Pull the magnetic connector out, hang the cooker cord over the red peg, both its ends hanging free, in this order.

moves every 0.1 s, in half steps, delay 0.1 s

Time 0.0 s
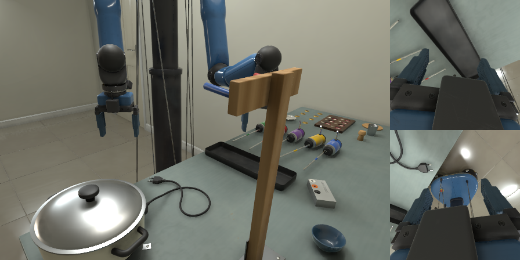C523 R442580425500600500400500499094e420543499 L556580439500600500400500499094e527547510

hold
B501497494
B502489481
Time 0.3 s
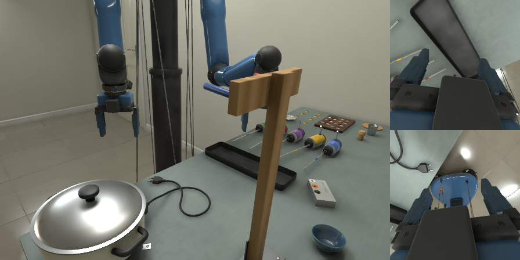C523 R442580425500600500400500499094e420543499 L556580439500600500400500499094e527547510

B503480464
B504472450
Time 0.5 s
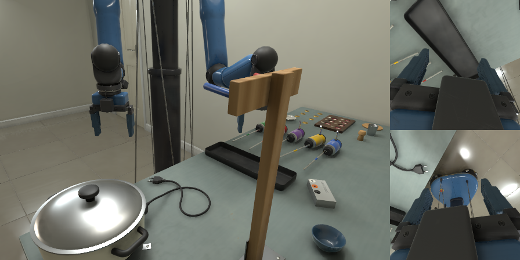C523 R436580426499600500400499503094e416543500 L550581435499600500400499503094e524547508

B505468442
B505468442
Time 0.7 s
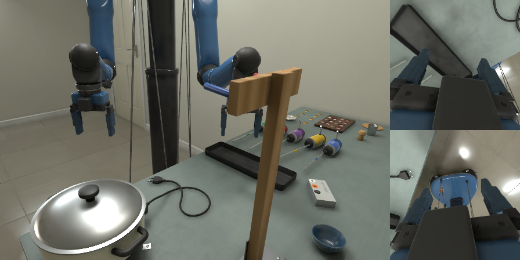C523 R418580427499600500401499511094e407543502 L532581427499600500401499511094e515547502

L498498502 B505472448
B504479460
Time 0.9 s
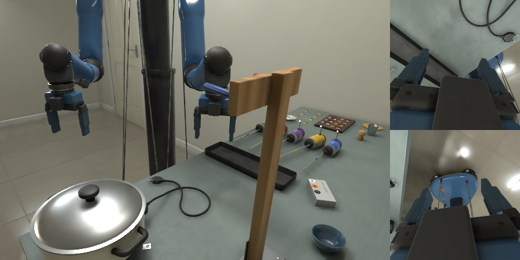C523 R398581430501600500402500520094e395543506 L512580420500600500402500520094e502547496

B502489478
hold
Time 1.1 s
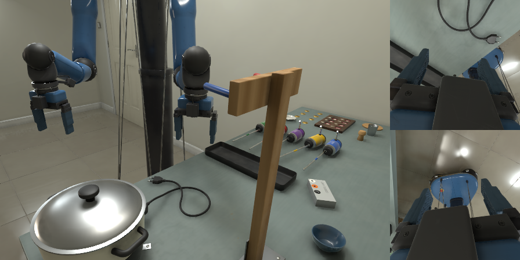C523 R387581433501600500403501525094e387543510 L500580417501600500403501525094e493547493

hold
R506498500
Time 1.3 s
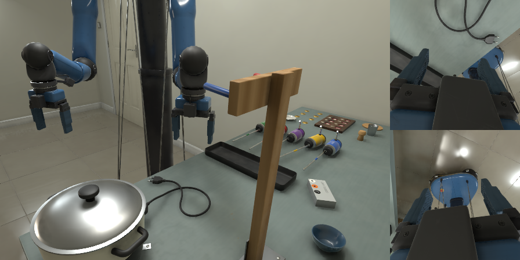C523 R387581434500600500403500525094e385543511 L501580417500600500403500525094e492547493

hold
hold
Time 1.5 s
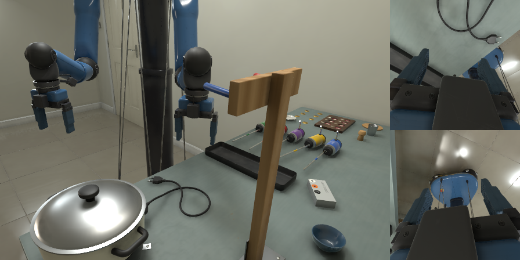C523 R389580434500600500403500525094e386543511 L502581417500600500403500525094e492547493

hold
hold
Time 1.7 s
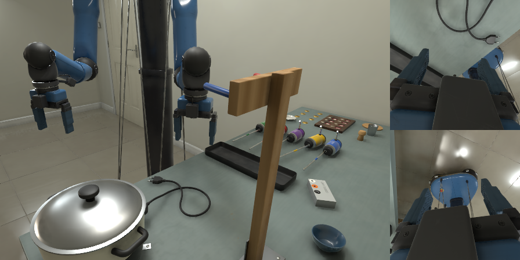C523 R388581434500600500403500525094e386543511 L501580417500600500403500525094e492547493

hold
hold
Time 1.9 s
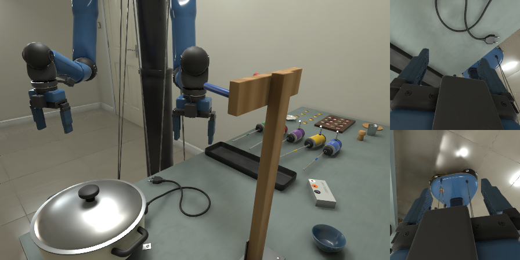C523 R387581434500600500403500525094e386543511 L501580417500600500403500525094e492547492

hold
L489504491496502502500
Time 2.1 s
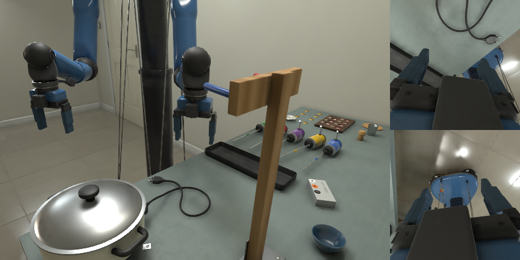C523 R388580434500600500403500525094e386543511 L501580417500600500403500525094e492547493

L476508480492506503492
L463518465486510505500
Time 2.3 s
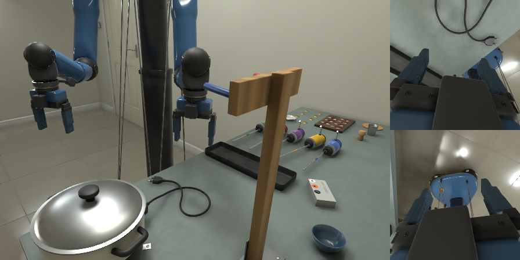C523 R388580434500600500403500525094e386543511 L500581415499600498404499527094e492547493

L450526450479514510484
L441534440475518512500
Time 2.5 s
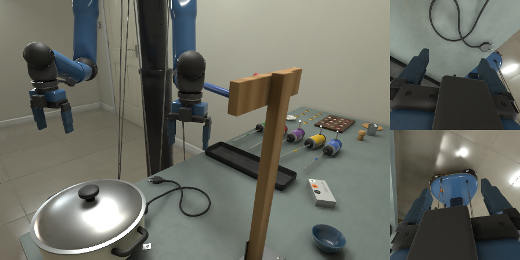C523 R388580434500600500403500525094e386543511 L495584411496600492405499531094e491547492

L439540435473520512477
L437546435471520512500
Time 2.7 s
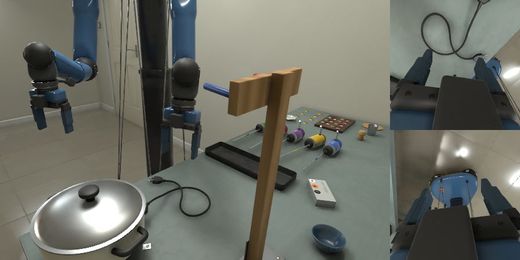C523 R388580434500600500403500525094e386543511 L488588404491598483407498538074e490547492

L437548439471520512493
L441546444473520512500
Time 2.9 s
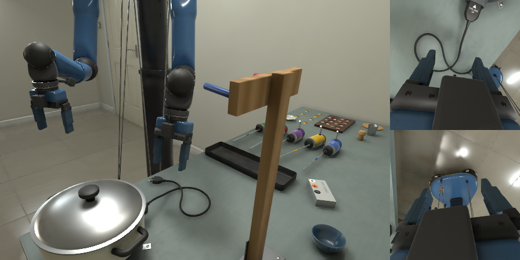C523 R388580434500600500403500525094e386543511 L481593397485595474411498545064e490547492

L450542452477516512500
L463532465483512509500
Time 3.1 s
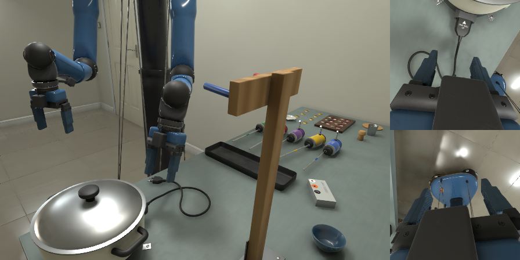C523 R388580434500600500403500525094e386543511 L475598391479592467414499552064e489546491

L478520478488508505500
L489510489492504503500
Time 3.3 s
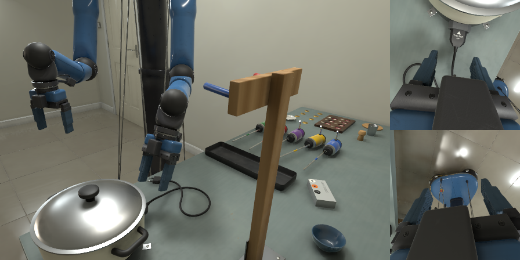C523 R388580434500600500403500525094e386543511 L472602388475589463416499555064e488546490

L496502496496500502497
L500500500500500500497
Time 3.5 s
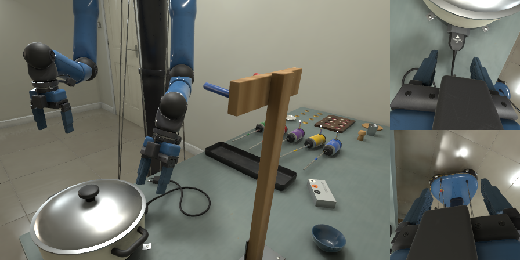C523 R388580434500600500403500525094e386543511 L471602387474588461417500556064e488546489

hold
L500498500500500500500
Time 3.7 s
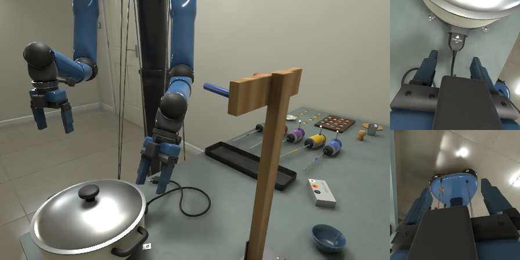C523 R388580434500600500403500525094e386543511 L471602387474588461417500556064e488546489

hold
hold
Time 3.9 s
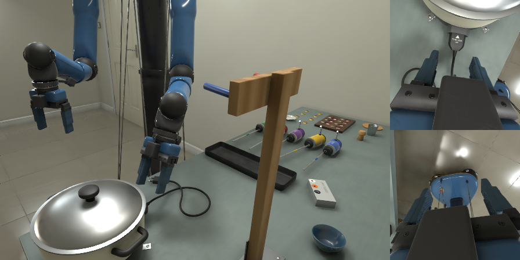C523 R388580434500600500403500525094e386543511 L471602387474588461417500556061e488546489

hold
L498508496
L493518491
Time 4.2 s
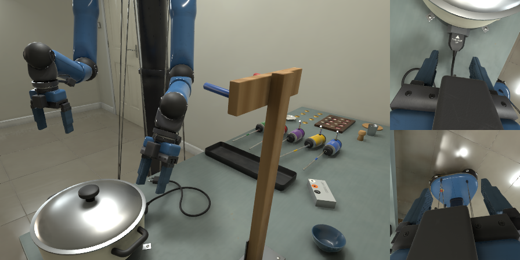C523 R388580434500600500403500525094e386543511 L471602387474588461417500556061e488546489

L489528485500500500497
L484536481
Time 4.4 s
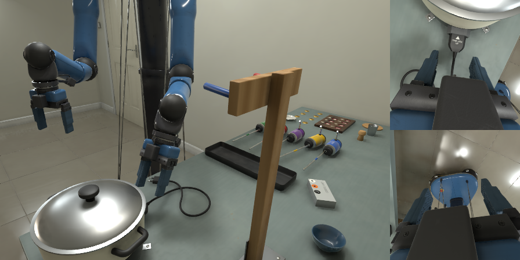C523 R388580434500600500403500525094e386543511 L470604386474588461417500556061e488545488

L484540479
L486538479
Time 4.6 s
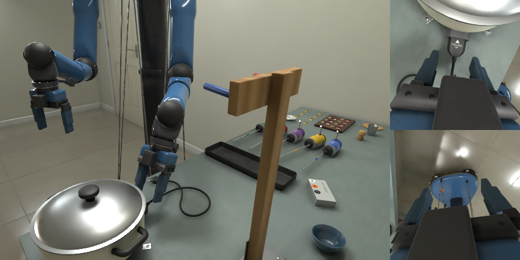C523 R388580434500600500403500525094e386543511 L468609384474588461417500556061e488544485

L489530483
L491520489
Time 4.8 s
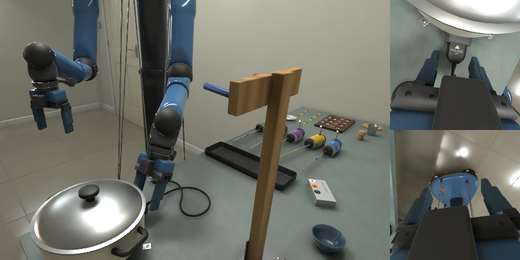C523 R388580434500600500403500525094e386543511 L467613381474588461417500556058e487543482

L494510494
hold
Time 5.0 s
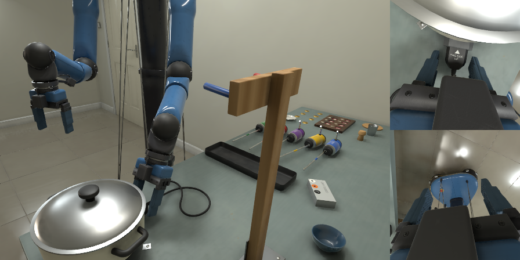C523 R388580434500600500403500525094e386543511 L466615379474588461417500556058e486542479

L500498502498500500497
hold
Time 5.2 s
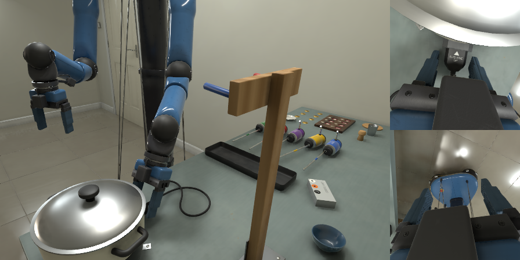C523 R388580434500600500403500525094e386543511 L465616379474588461417500556058e486541479

hold
hold
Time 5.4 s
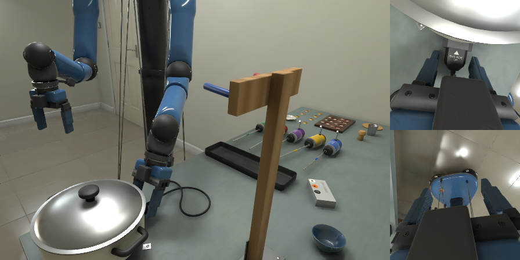C523 R388580434500600500403500525094e386543511 L466616380474588461417500556058e486542479

L500500500500500500460
L500500500500500500460
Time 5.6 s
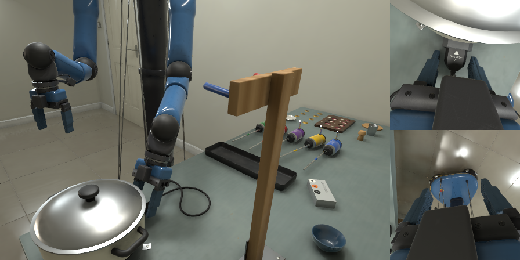C523 R388580434500600500403500525094e386543511 L466616380474588461417500556055e486542479

L500500500500500500460
hold
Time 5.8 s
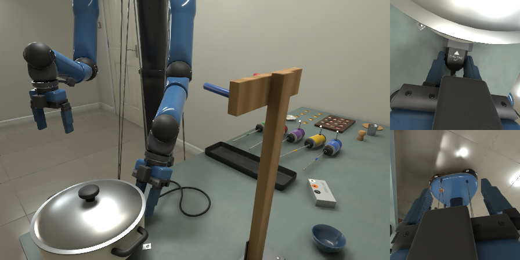C523 R388580434500600500403500525094e386543511 L466616379474588461417500556037e486542479

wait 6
L498500498
hold
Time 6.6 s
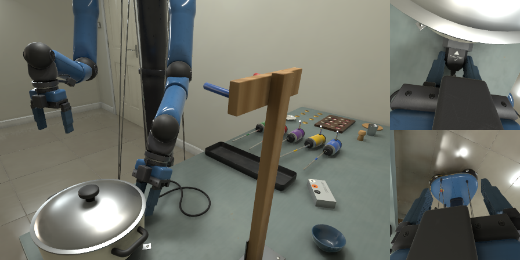C523 R388580434500600500403500525094e386543511 L466616379474588461417500556037e486542479

hold
hold
L504500506
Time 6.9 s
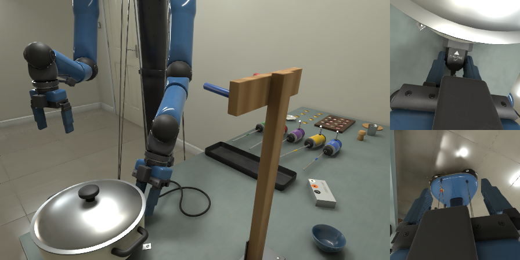C523 R388580434500600500403500525094e386543511 L466616379474588461417500556037e486542479

L509500513502502500500
L514498521
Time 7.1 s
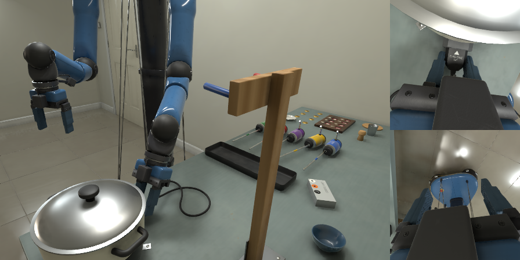C523 R388581434500600500403500525094e386543511 L466616380474588461417500556037e486542480

L516498523
L518502527504500496500
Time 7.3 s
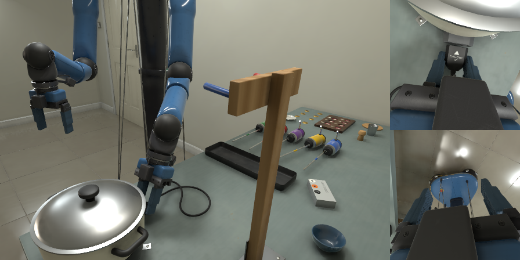C523 R388581434500600500403500525094e386543511 L467616382473588462417500556037e487543482

L518506527511500491500
L516512523517500489500
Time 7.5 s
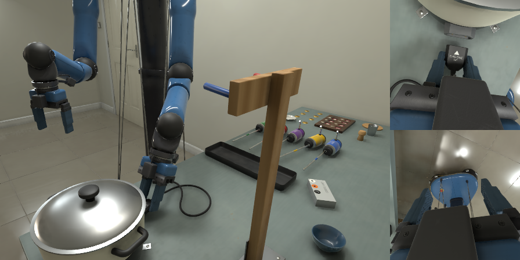C523 R388580434500600500403500525094e386543511 L469616385474589463418500557037e487544484

L514518521521500486500
L509520513519500486500
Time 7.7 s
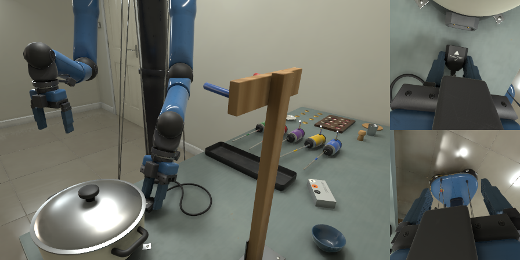C523 R388580434500600500403500525094e386543511 L471617388478592468418500557037e487544484

L504518506515500489500
hold
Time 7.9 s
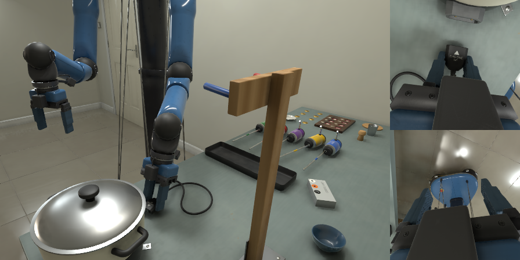C523 R388580434500600500403500525094e386543511 L472620389483595475417500556037e487542481

L500502500
hold
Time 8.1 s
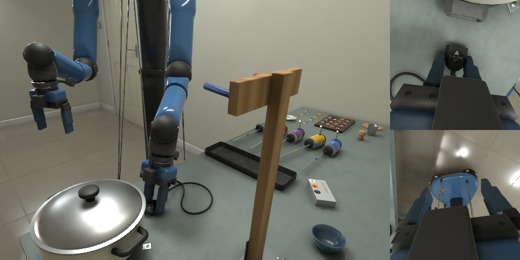C523 R388581434500600500403500525094e386543511 L472621389485597479418500557037e486541478

L500498500500500500500
L500498500500500500515
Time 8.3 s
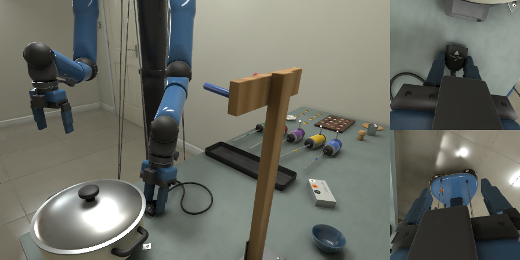C523 R388580434500600500403500525094e386543511 L472621389485597479418500557037e486541478

hold
hold
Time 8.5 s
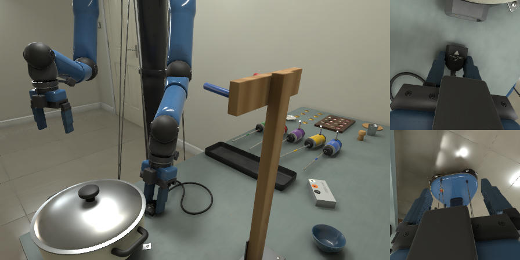C523 R388580434500600500403500525094e386543511 L472621389486597479418500557037e486541478

hold
hold
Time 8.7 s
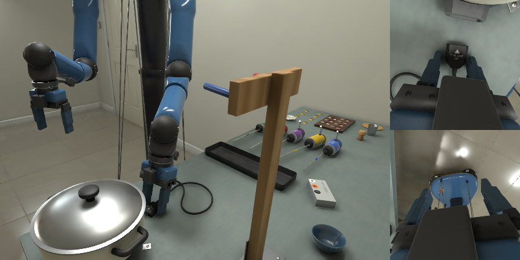C523 R388581434500600500403500525094e386543511 L472621389485597479418500557052e486541478

hold
L500498502
L502486504502500498500
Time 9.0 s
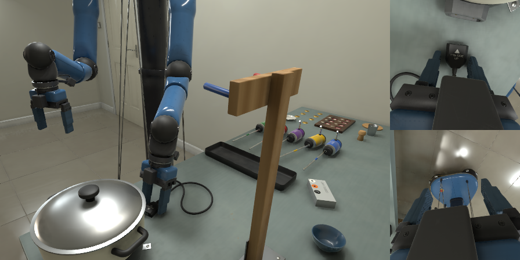C523 R388580434500600500403500525094e386543511 L472621389485597479418500557052e486541478

L507472507504500498500
L513452511508500495500
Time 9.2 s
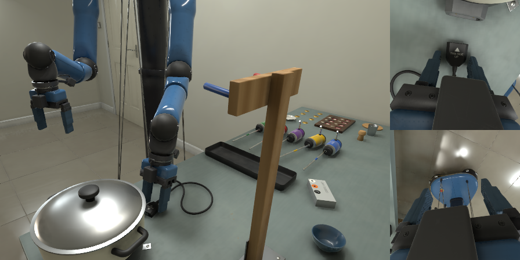C523 R388580434500600500403500525094e386543511 L473619390486597480418500557052e486541479

L525438516509502493495
L557444510513504491500
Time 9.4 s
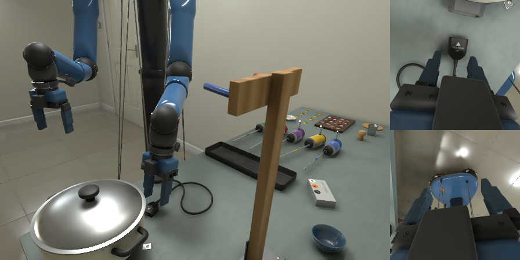C523 R388581434500600500403500525094e386543511 L474613391488598482418500557052e486542480

L587462503515502491489
L602478496513502491500
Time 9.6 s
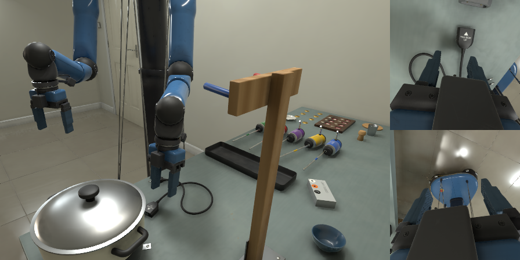C523 R388580434500600500403500525094e386543511 L482607392491599488418500558052e488542480

L604492494513502491485
L596494492513502491500
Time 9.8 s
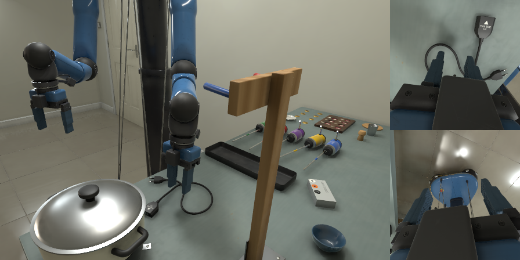C523 R388580434500600500403500525094e386543511 L493606392495600492419500558036e491540477

L584494493511502491500
L560494495507502493500
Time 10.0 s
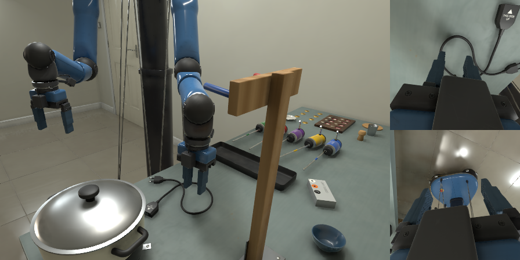C523 R388580434500600500403500525094e386543511 L504605391498600497419500559037e494538472

L536496497
L518498501502500498500
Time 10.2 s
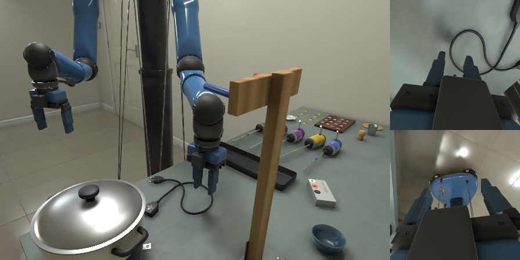C523 R388580434500600500403500525094e386543511 L510605390499600500420500560037e497535469

L506498500500500498497
hold
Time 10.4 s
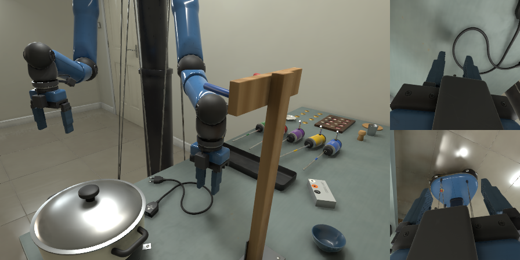C523 R388580434500600500403500525094e386543511 L511605390500600500420500560037e498535468

L498500500500500500500
hold
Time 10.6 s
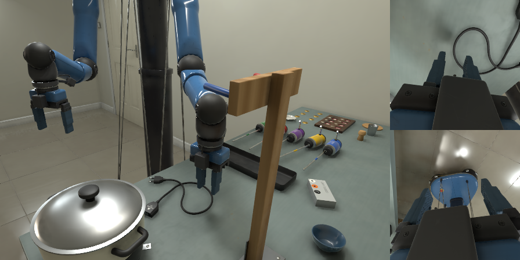C523 R388580434500600500403500525094e386543511 L511605390500600500420500560034e498535468

hold
hold
L500508500500502500500
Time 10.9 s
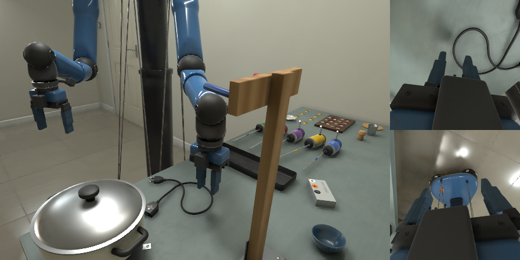C523 R388580434500600500403500525094e386543511 L511605390500600500420500560034e498535468

L500522500500506500497
L500536500500508500500
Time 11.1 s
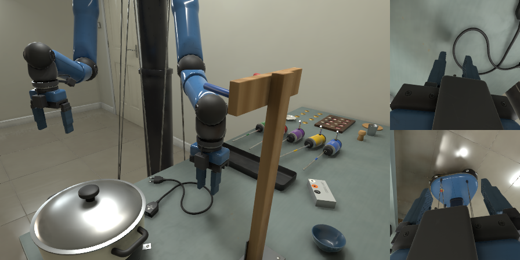C523 R388580434500600500403500525094e386543511 L511606390500600500420500560034e498535468

L502546500500510500500
L502546498498510500500
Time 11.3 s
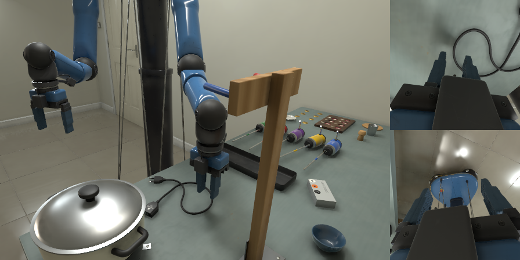C523 R388580434500600500403500525094e386543511 L511610390500600500422500562034e498534467

L500538498498508500500
L500530500
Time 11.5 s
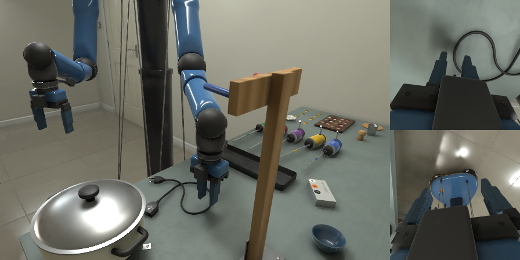C523 R388580434500600500403500525094e386543511 L511615390500600500425500566031e498533465

L500524500
L500522500
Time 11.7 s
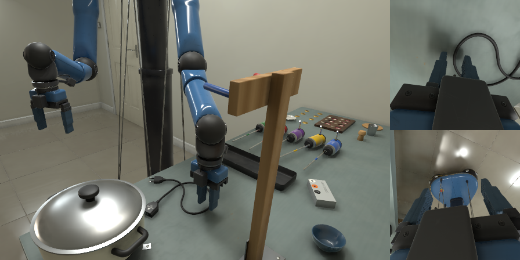C523 R388580434500600500403500525094e386543511 L511619390500600500426500567031e498531463

L500518502
L500508500
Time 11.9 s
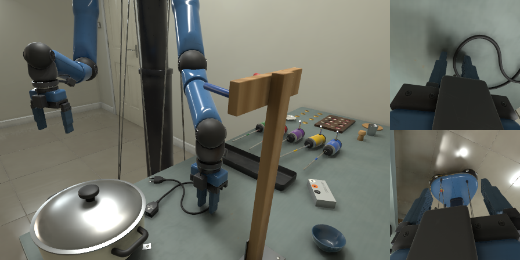C523 R388580434500600500403500525094e386543511 L511621390500600500426500567031e499530462

hold
hold
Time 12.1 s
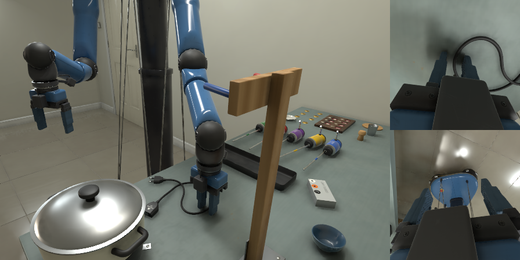C523 R388580434500600500403500525094e386543511 L511623390500600500426500567031e499529461

L500500502500500500469
hold
hold
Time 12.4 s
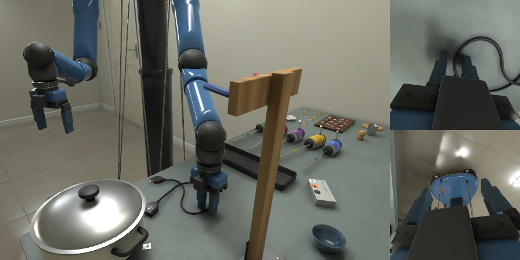C523 R388580434500600500403500525094e386543511 L511623390500600500426500567031e499529461

hold
hold
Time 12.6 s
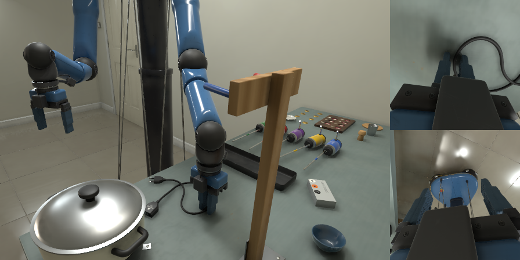C523 R388580434500600500403500525094e386543511 L511623390500600500426500567012e499529461

hold
hold
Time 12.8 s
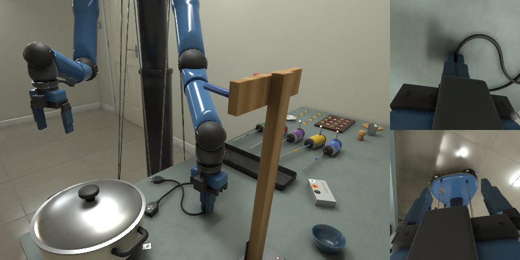C523 R388580434500600500403500525094e386543511 L511623390500600500426500567005e499529461

hold
L500486500
L500470500
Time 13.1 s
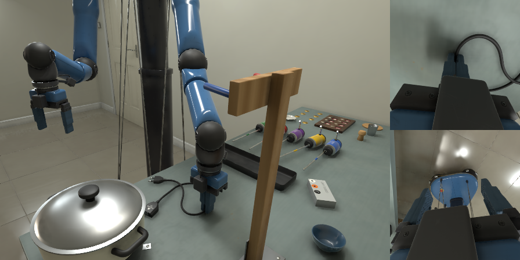C523 R388580434500600500403500525094e386543511 L511623390500600500426500567005e499529461

L500454498498500498500
L500440498496500496500
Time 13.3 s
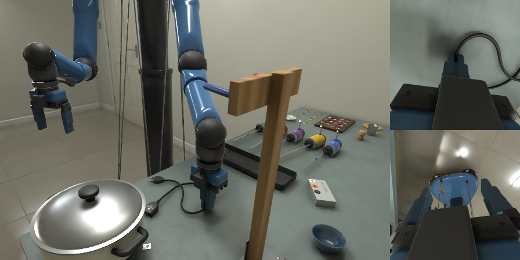C523 R388581434500600500403500525094e386543511 L511620390500600500426500567005e499531463

L502424498489500489500
L504410498485502483500
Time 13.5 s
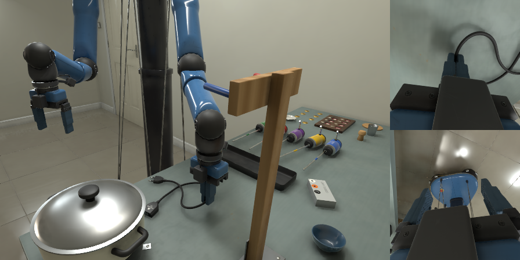C523 R388581434500600500403500525094e386543511 L511613389501600498426502567005e498534467

L504400496482502479500
L506394496480500478500
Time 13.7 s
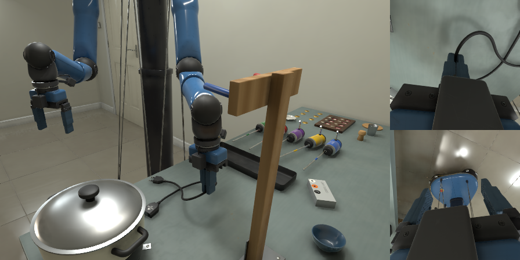C523 R388580434500600500403500525094e386543511 L512603389508599492427511567005e496538473

L506394496480502478500
L508392495480502478500
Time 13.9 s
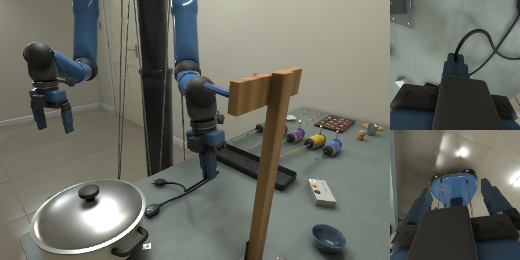C523 R388580434500600500403500525094e386543511 L512592389516597484428522566005e494541477

L507392493478502476500
L506392494478502476500
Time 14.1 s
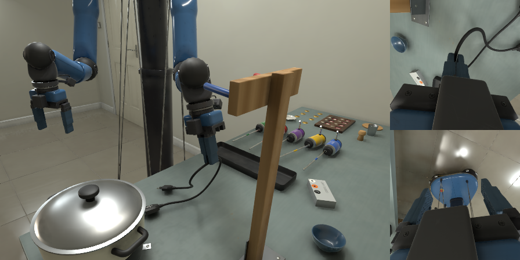C523 R388580434500600500403500525094e386543511 L513580388524594477431533564005e492542480

L506390496480502478500
L506390496480500478500
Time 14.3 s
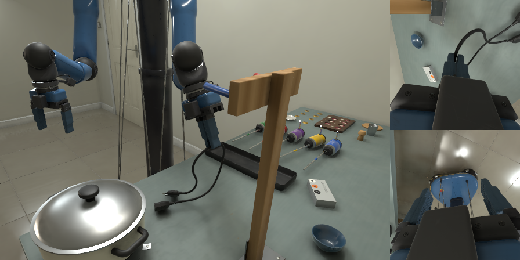C523 R388580434500600500403500525094e386543511 L513568388532589468435545561005e491543481

L504390496478500478500
L506390494478502476500
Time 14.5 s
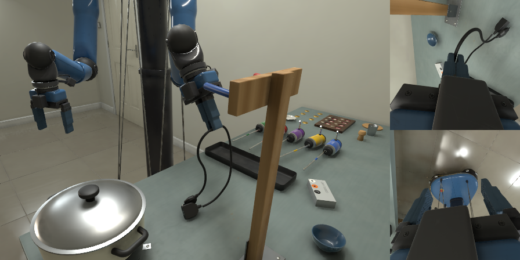C523 R388580434500600500403500525094e386543511 L514556387539584462439555558005e490543481

L509396491480502478500
L513402487480502479500
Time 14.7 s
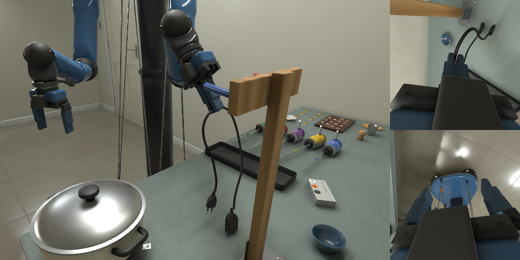C523 R388580434500600500403500525094e386543511 L515543387546576454445565553005e489542481

L521408480480502479500
L528418474480502479500
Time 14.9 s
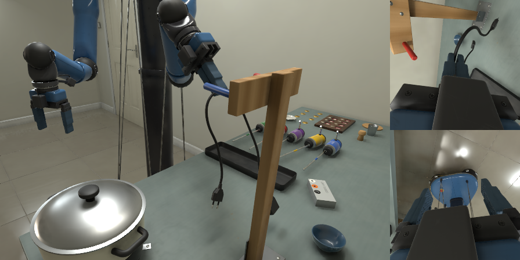C523 R388580434500600500403500525094e386543511 L516532385551569449451572549005e488541479

L534442467487500487500
L539466463493500493500
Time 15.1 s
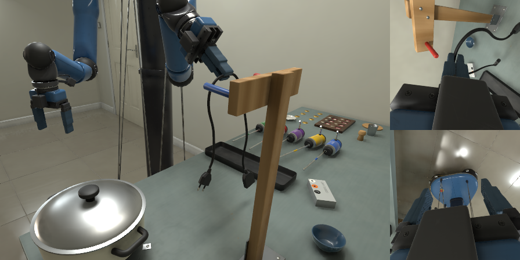C523 R388580434500600500403500525094e386543511 L519523383556561444457579543005e488540476

L543486458
L543496458
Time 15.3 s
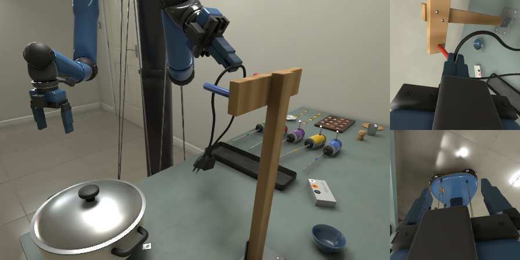C523 R388580434500600500403500525094e386543511 L523519378558558442459581541005e489538472

L543500458
L541500459
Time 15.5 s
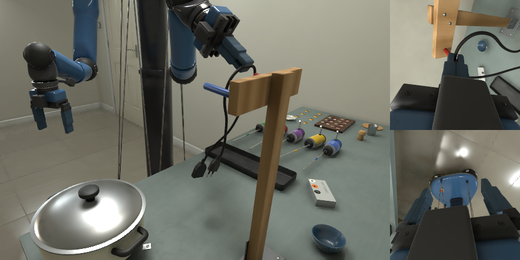C523 R388580434500600500403500525094e386543511 L528519374558558442460582541005e491536469

L533498467
L522498478
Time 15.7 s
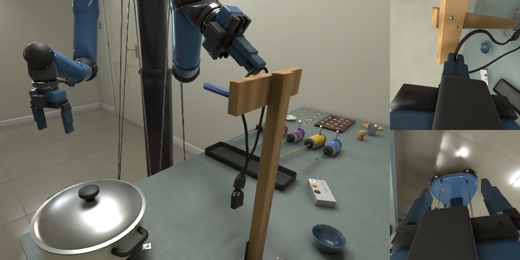C523 R388580434500600500403500525094e386543511 L533519369558558442460582541005e493534466

L511498489498500500500
hold
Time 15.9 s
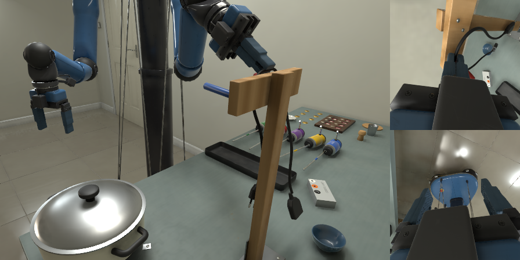C523 R388580434500600500403500525094e386543511 L536519366558558442460582541005e495532464

hold
hold
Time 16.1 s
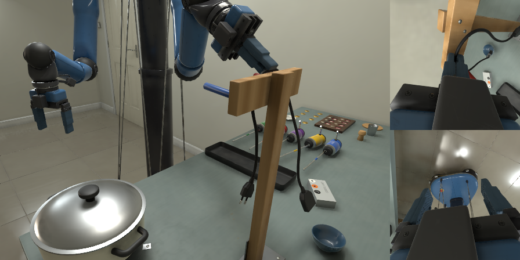C523 R388581434500600500403500525094e386543511 L536519366558557442459582541005e495532464

hold
hold
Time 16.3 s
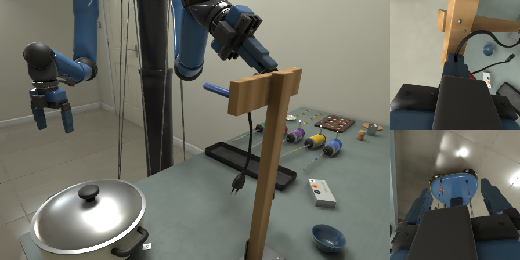C523 R388580434500600500403500525094e386543511 L536519366558557442459582541005e495532464

hold
hold
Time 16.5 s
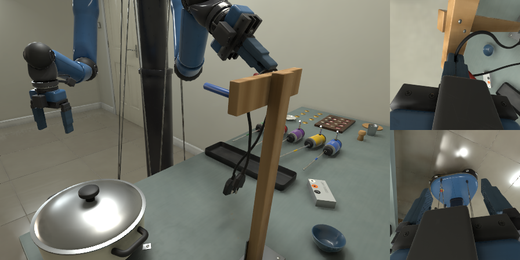C523 R388580434500600500403500525094e386543511 L536519366558557442459582541005e495532464

hold
hold
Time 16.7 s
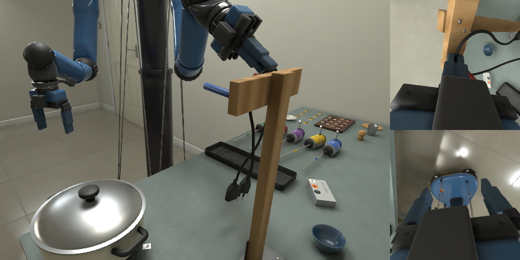C523 R388580434500600500403500525094e386543511 L536519366558557442459582541005e495532464

hold
hold
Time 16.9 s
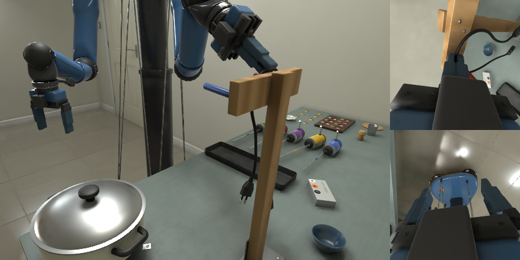C523 R388580434500600500403500525094e386543511 L536519366558557442459582541005e495532464

L496504496
L491510491
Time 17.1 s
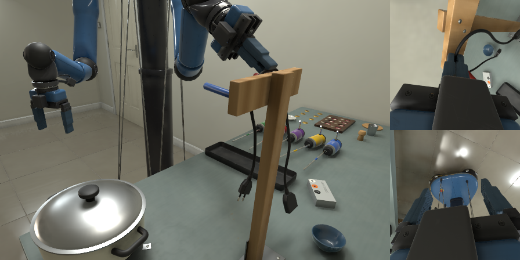C523 R388580434500600500403500525094e386543511 L536519366558557442459582541005e495532464

L491514489
L493516489
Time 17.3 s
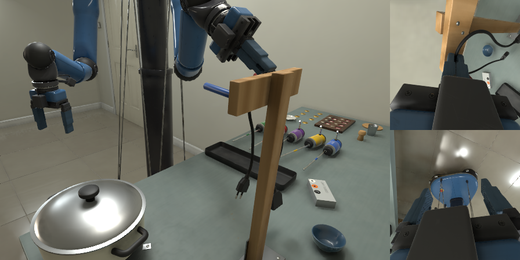C523 R388580434500600500403500525094e386543511 L535520365558557442459582541005e495532464

L496518494
L496516498500502500500
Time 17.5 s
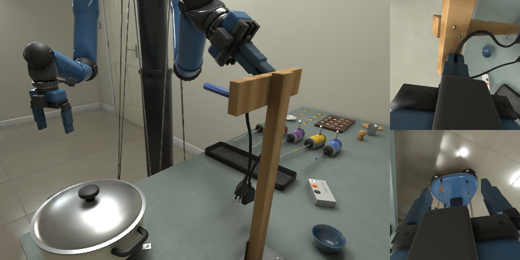C523 R388580434500600500403500525094e386543511 L535522363558557442459582541005e494532464

L498512498
hold
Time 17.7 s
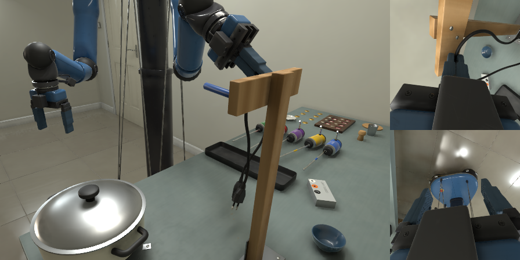C523 R388580434500600500403500525094e386543511 L534523363558557442460582541005e494533465

hold
hold
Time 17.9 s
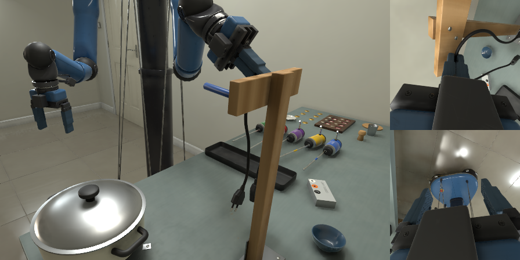C523 R388580434500600500403500525094e386543511 L534524363558557441460582541005e494533465

L500504500
hold
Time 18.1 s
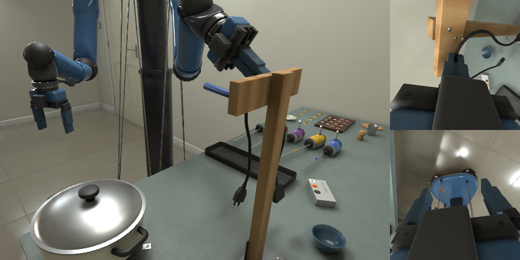C523 R388580434500600500403500525094e386543511 L534524363558557441460582541005e494533465

hold
hold
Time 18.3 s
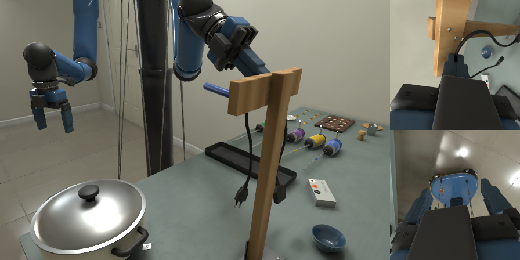C523 R388580434500600500403500525094e386543511 L534524363558557441460582541005e494533465

hold
hold
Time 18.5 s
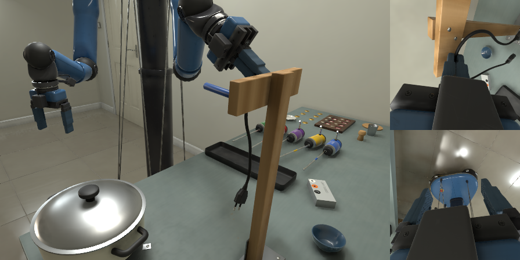C523 R388580434500600500403500525094e386543511 L534524363558557441460582541005e494533465

L500504500500500502535
hold
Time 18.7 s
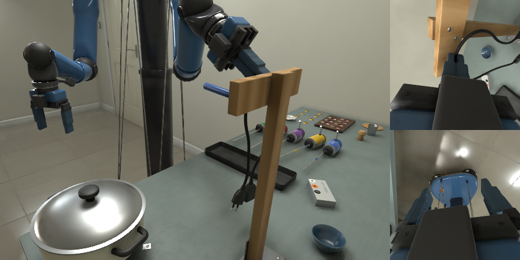C523 R388580434500600500403500525094e386543511 L534524363558557441460582541005e494533465

hold
hold
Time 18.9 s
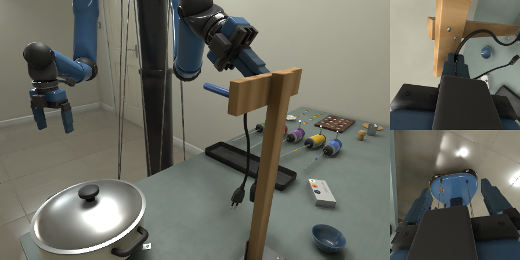C523 R388580434500600500403500525094e386543511 L534524363557557441460582541012e494533465

hold
hold
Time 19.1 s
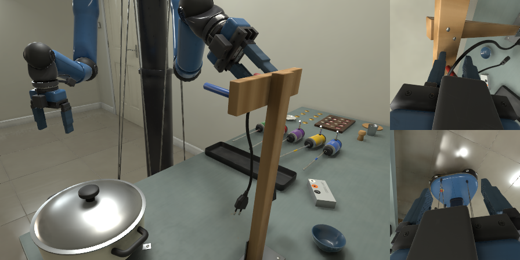C523 R388580434500600500403500525094e386543511 L534525363557557441460582541040e494533465

L498498502
L493496509
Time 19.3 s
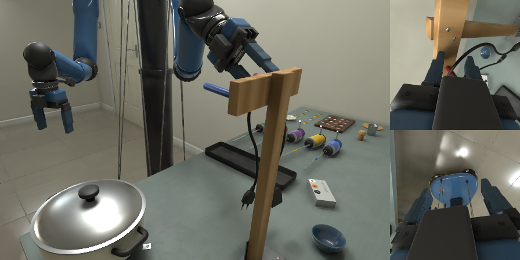C523 R388580434500600500403500525094e386543511 L534525363557557441460582541040e494533465

L485496517
L472494530
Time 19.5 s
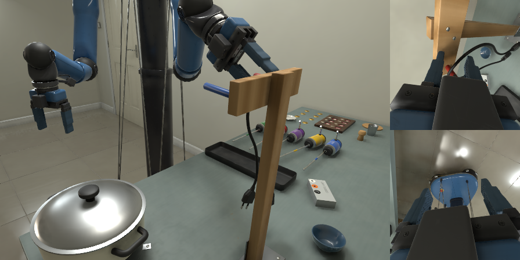C523 R388580434500600500403500525094e386543511 L533524364557557441460582541040e494533466

L459492541
L454492554
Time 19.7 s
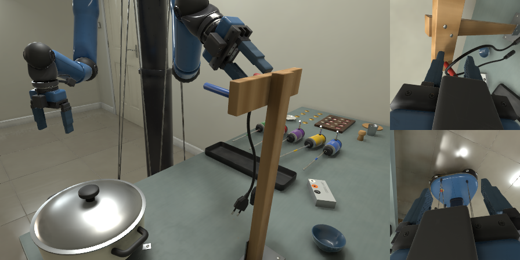C523 R388580434500600500403500525094e386543511 L531524367557557441460582541040e492535468

L457492564
L474494576
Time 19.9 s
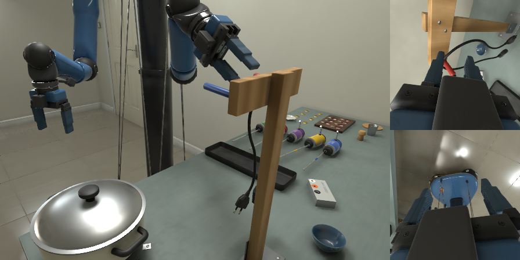C523 R388580434500600500403500525094e386543511 L525523372557557441460582541040e490537471

L495496589
L507498584
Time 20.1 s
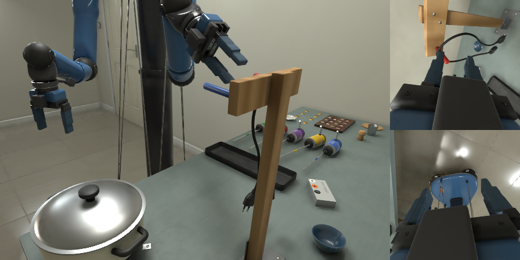C523 R388581434500600500403500525094e386543511 L522522381557557441460582541040e489540476

L512500573
L510500553
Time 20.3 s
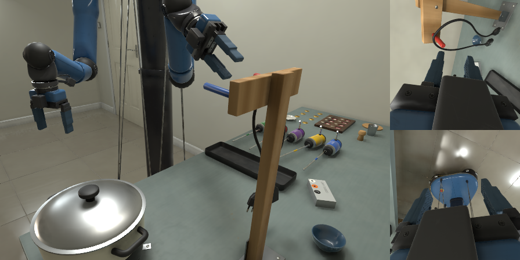C523 R388580434500600500403500525094e386543511 L522522390557557441460582541040e489543483

L505500534
L501502516
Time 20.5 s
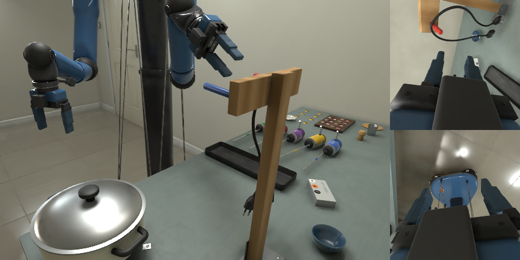C523 R388580434500600500403500525094e386543511 L524522397557557441460582541040e489545487

hold
hold
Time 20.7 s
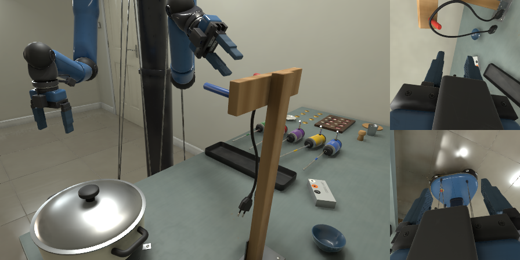C523 R388580434500600500403500525094e386543511 L524522399557557441460582541040e489546489

hold
hold
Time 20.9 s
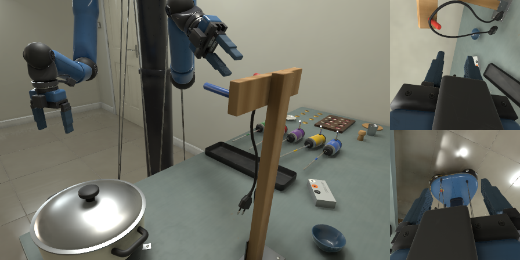C523 R388581434500600500403500525094e386543511 L524522398557557441460582541040e489546489

hold
hold
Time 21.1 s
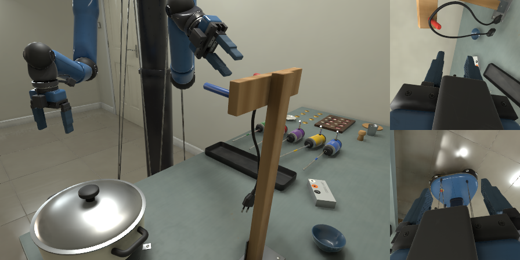C523 R388580434500600500403500525094e386543511 L524522398557557441460582541040e489546489

hold
hold
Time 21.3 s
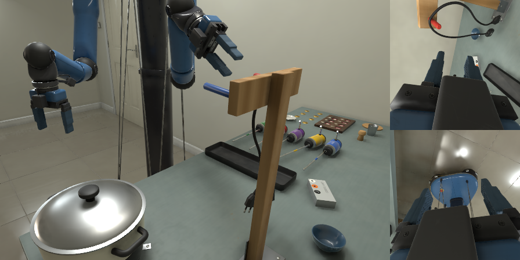C523 R388580434500600500403500525094e386543511 L524522399557557441460582541040e489546489

hold
hold
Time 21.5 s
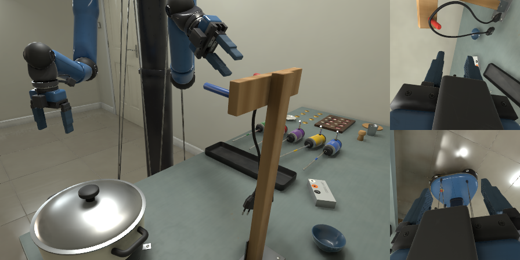C523 R388580434500600500403500525094e386543511 L524522398557557441460582541040e489546489

hold
hold
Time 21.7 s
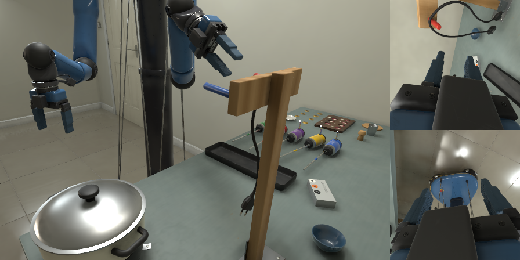C523 R388580434500600500403500525094e386543511 L524522398557557441460582541040e489546489

hold
hold
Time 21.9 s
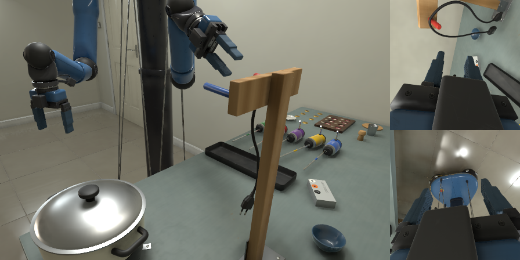C523 R388580434500600500403500525094e386543511 L524522399557557441460582541040e489546489

hold
hold
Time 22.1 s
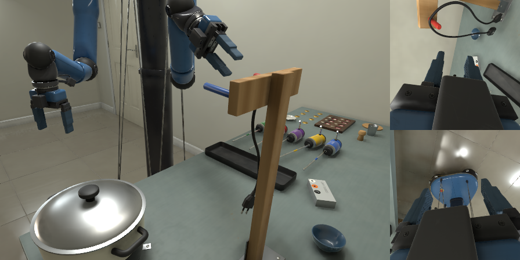C523 R388580434500600500403500525094e386543511 L524522398557557441460582541040e489546489

hold
hold
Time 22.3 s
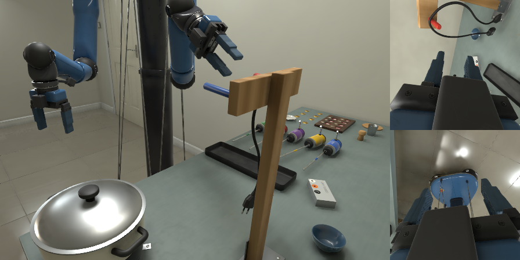C523 R388580434500600500403500525094e386543511 L524522398557557441460582541040e489546489

hold
hold
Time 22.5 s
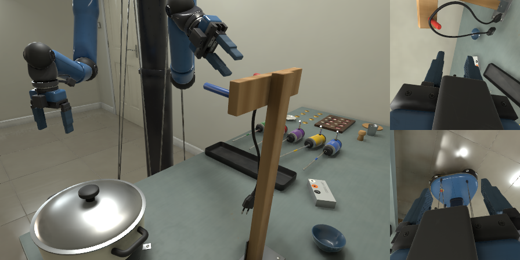C523 R388580434500600500403500525094e386543511 L524522399557557441460582541040e489546489

hold
hold
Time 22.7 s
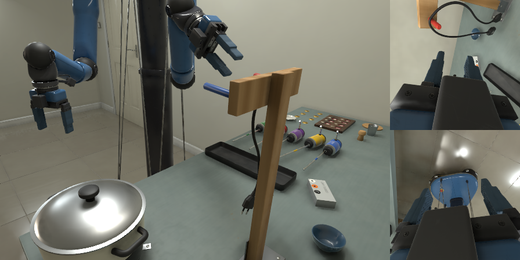C523 R388580434500600500403500525094e386543511 L524522399557557441460582541040e489546489

hold
hold
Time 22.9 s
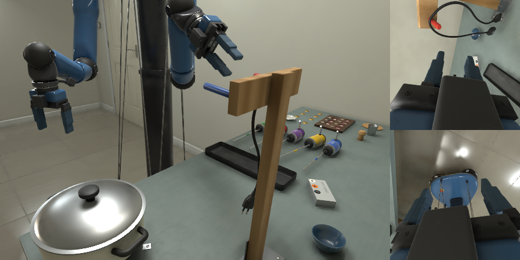C523 R388580434500600500403500525094e386543511 L524522398557557441460582541040e489546489

hold
hold
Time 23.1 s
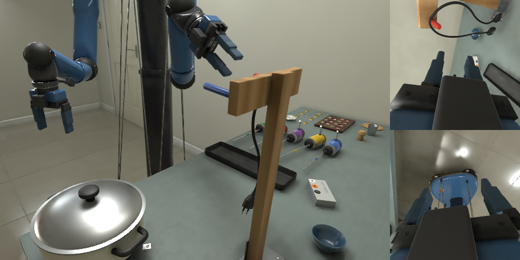C523 R388580434500600500403500525094e386543511 L524522398557557441460582541040e489546489

hold
hold
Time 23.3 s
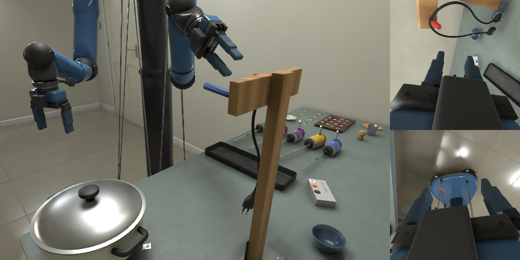C523 R388580434500600500403500525094e386543511 L524522399557557441460582541040e489546489

done
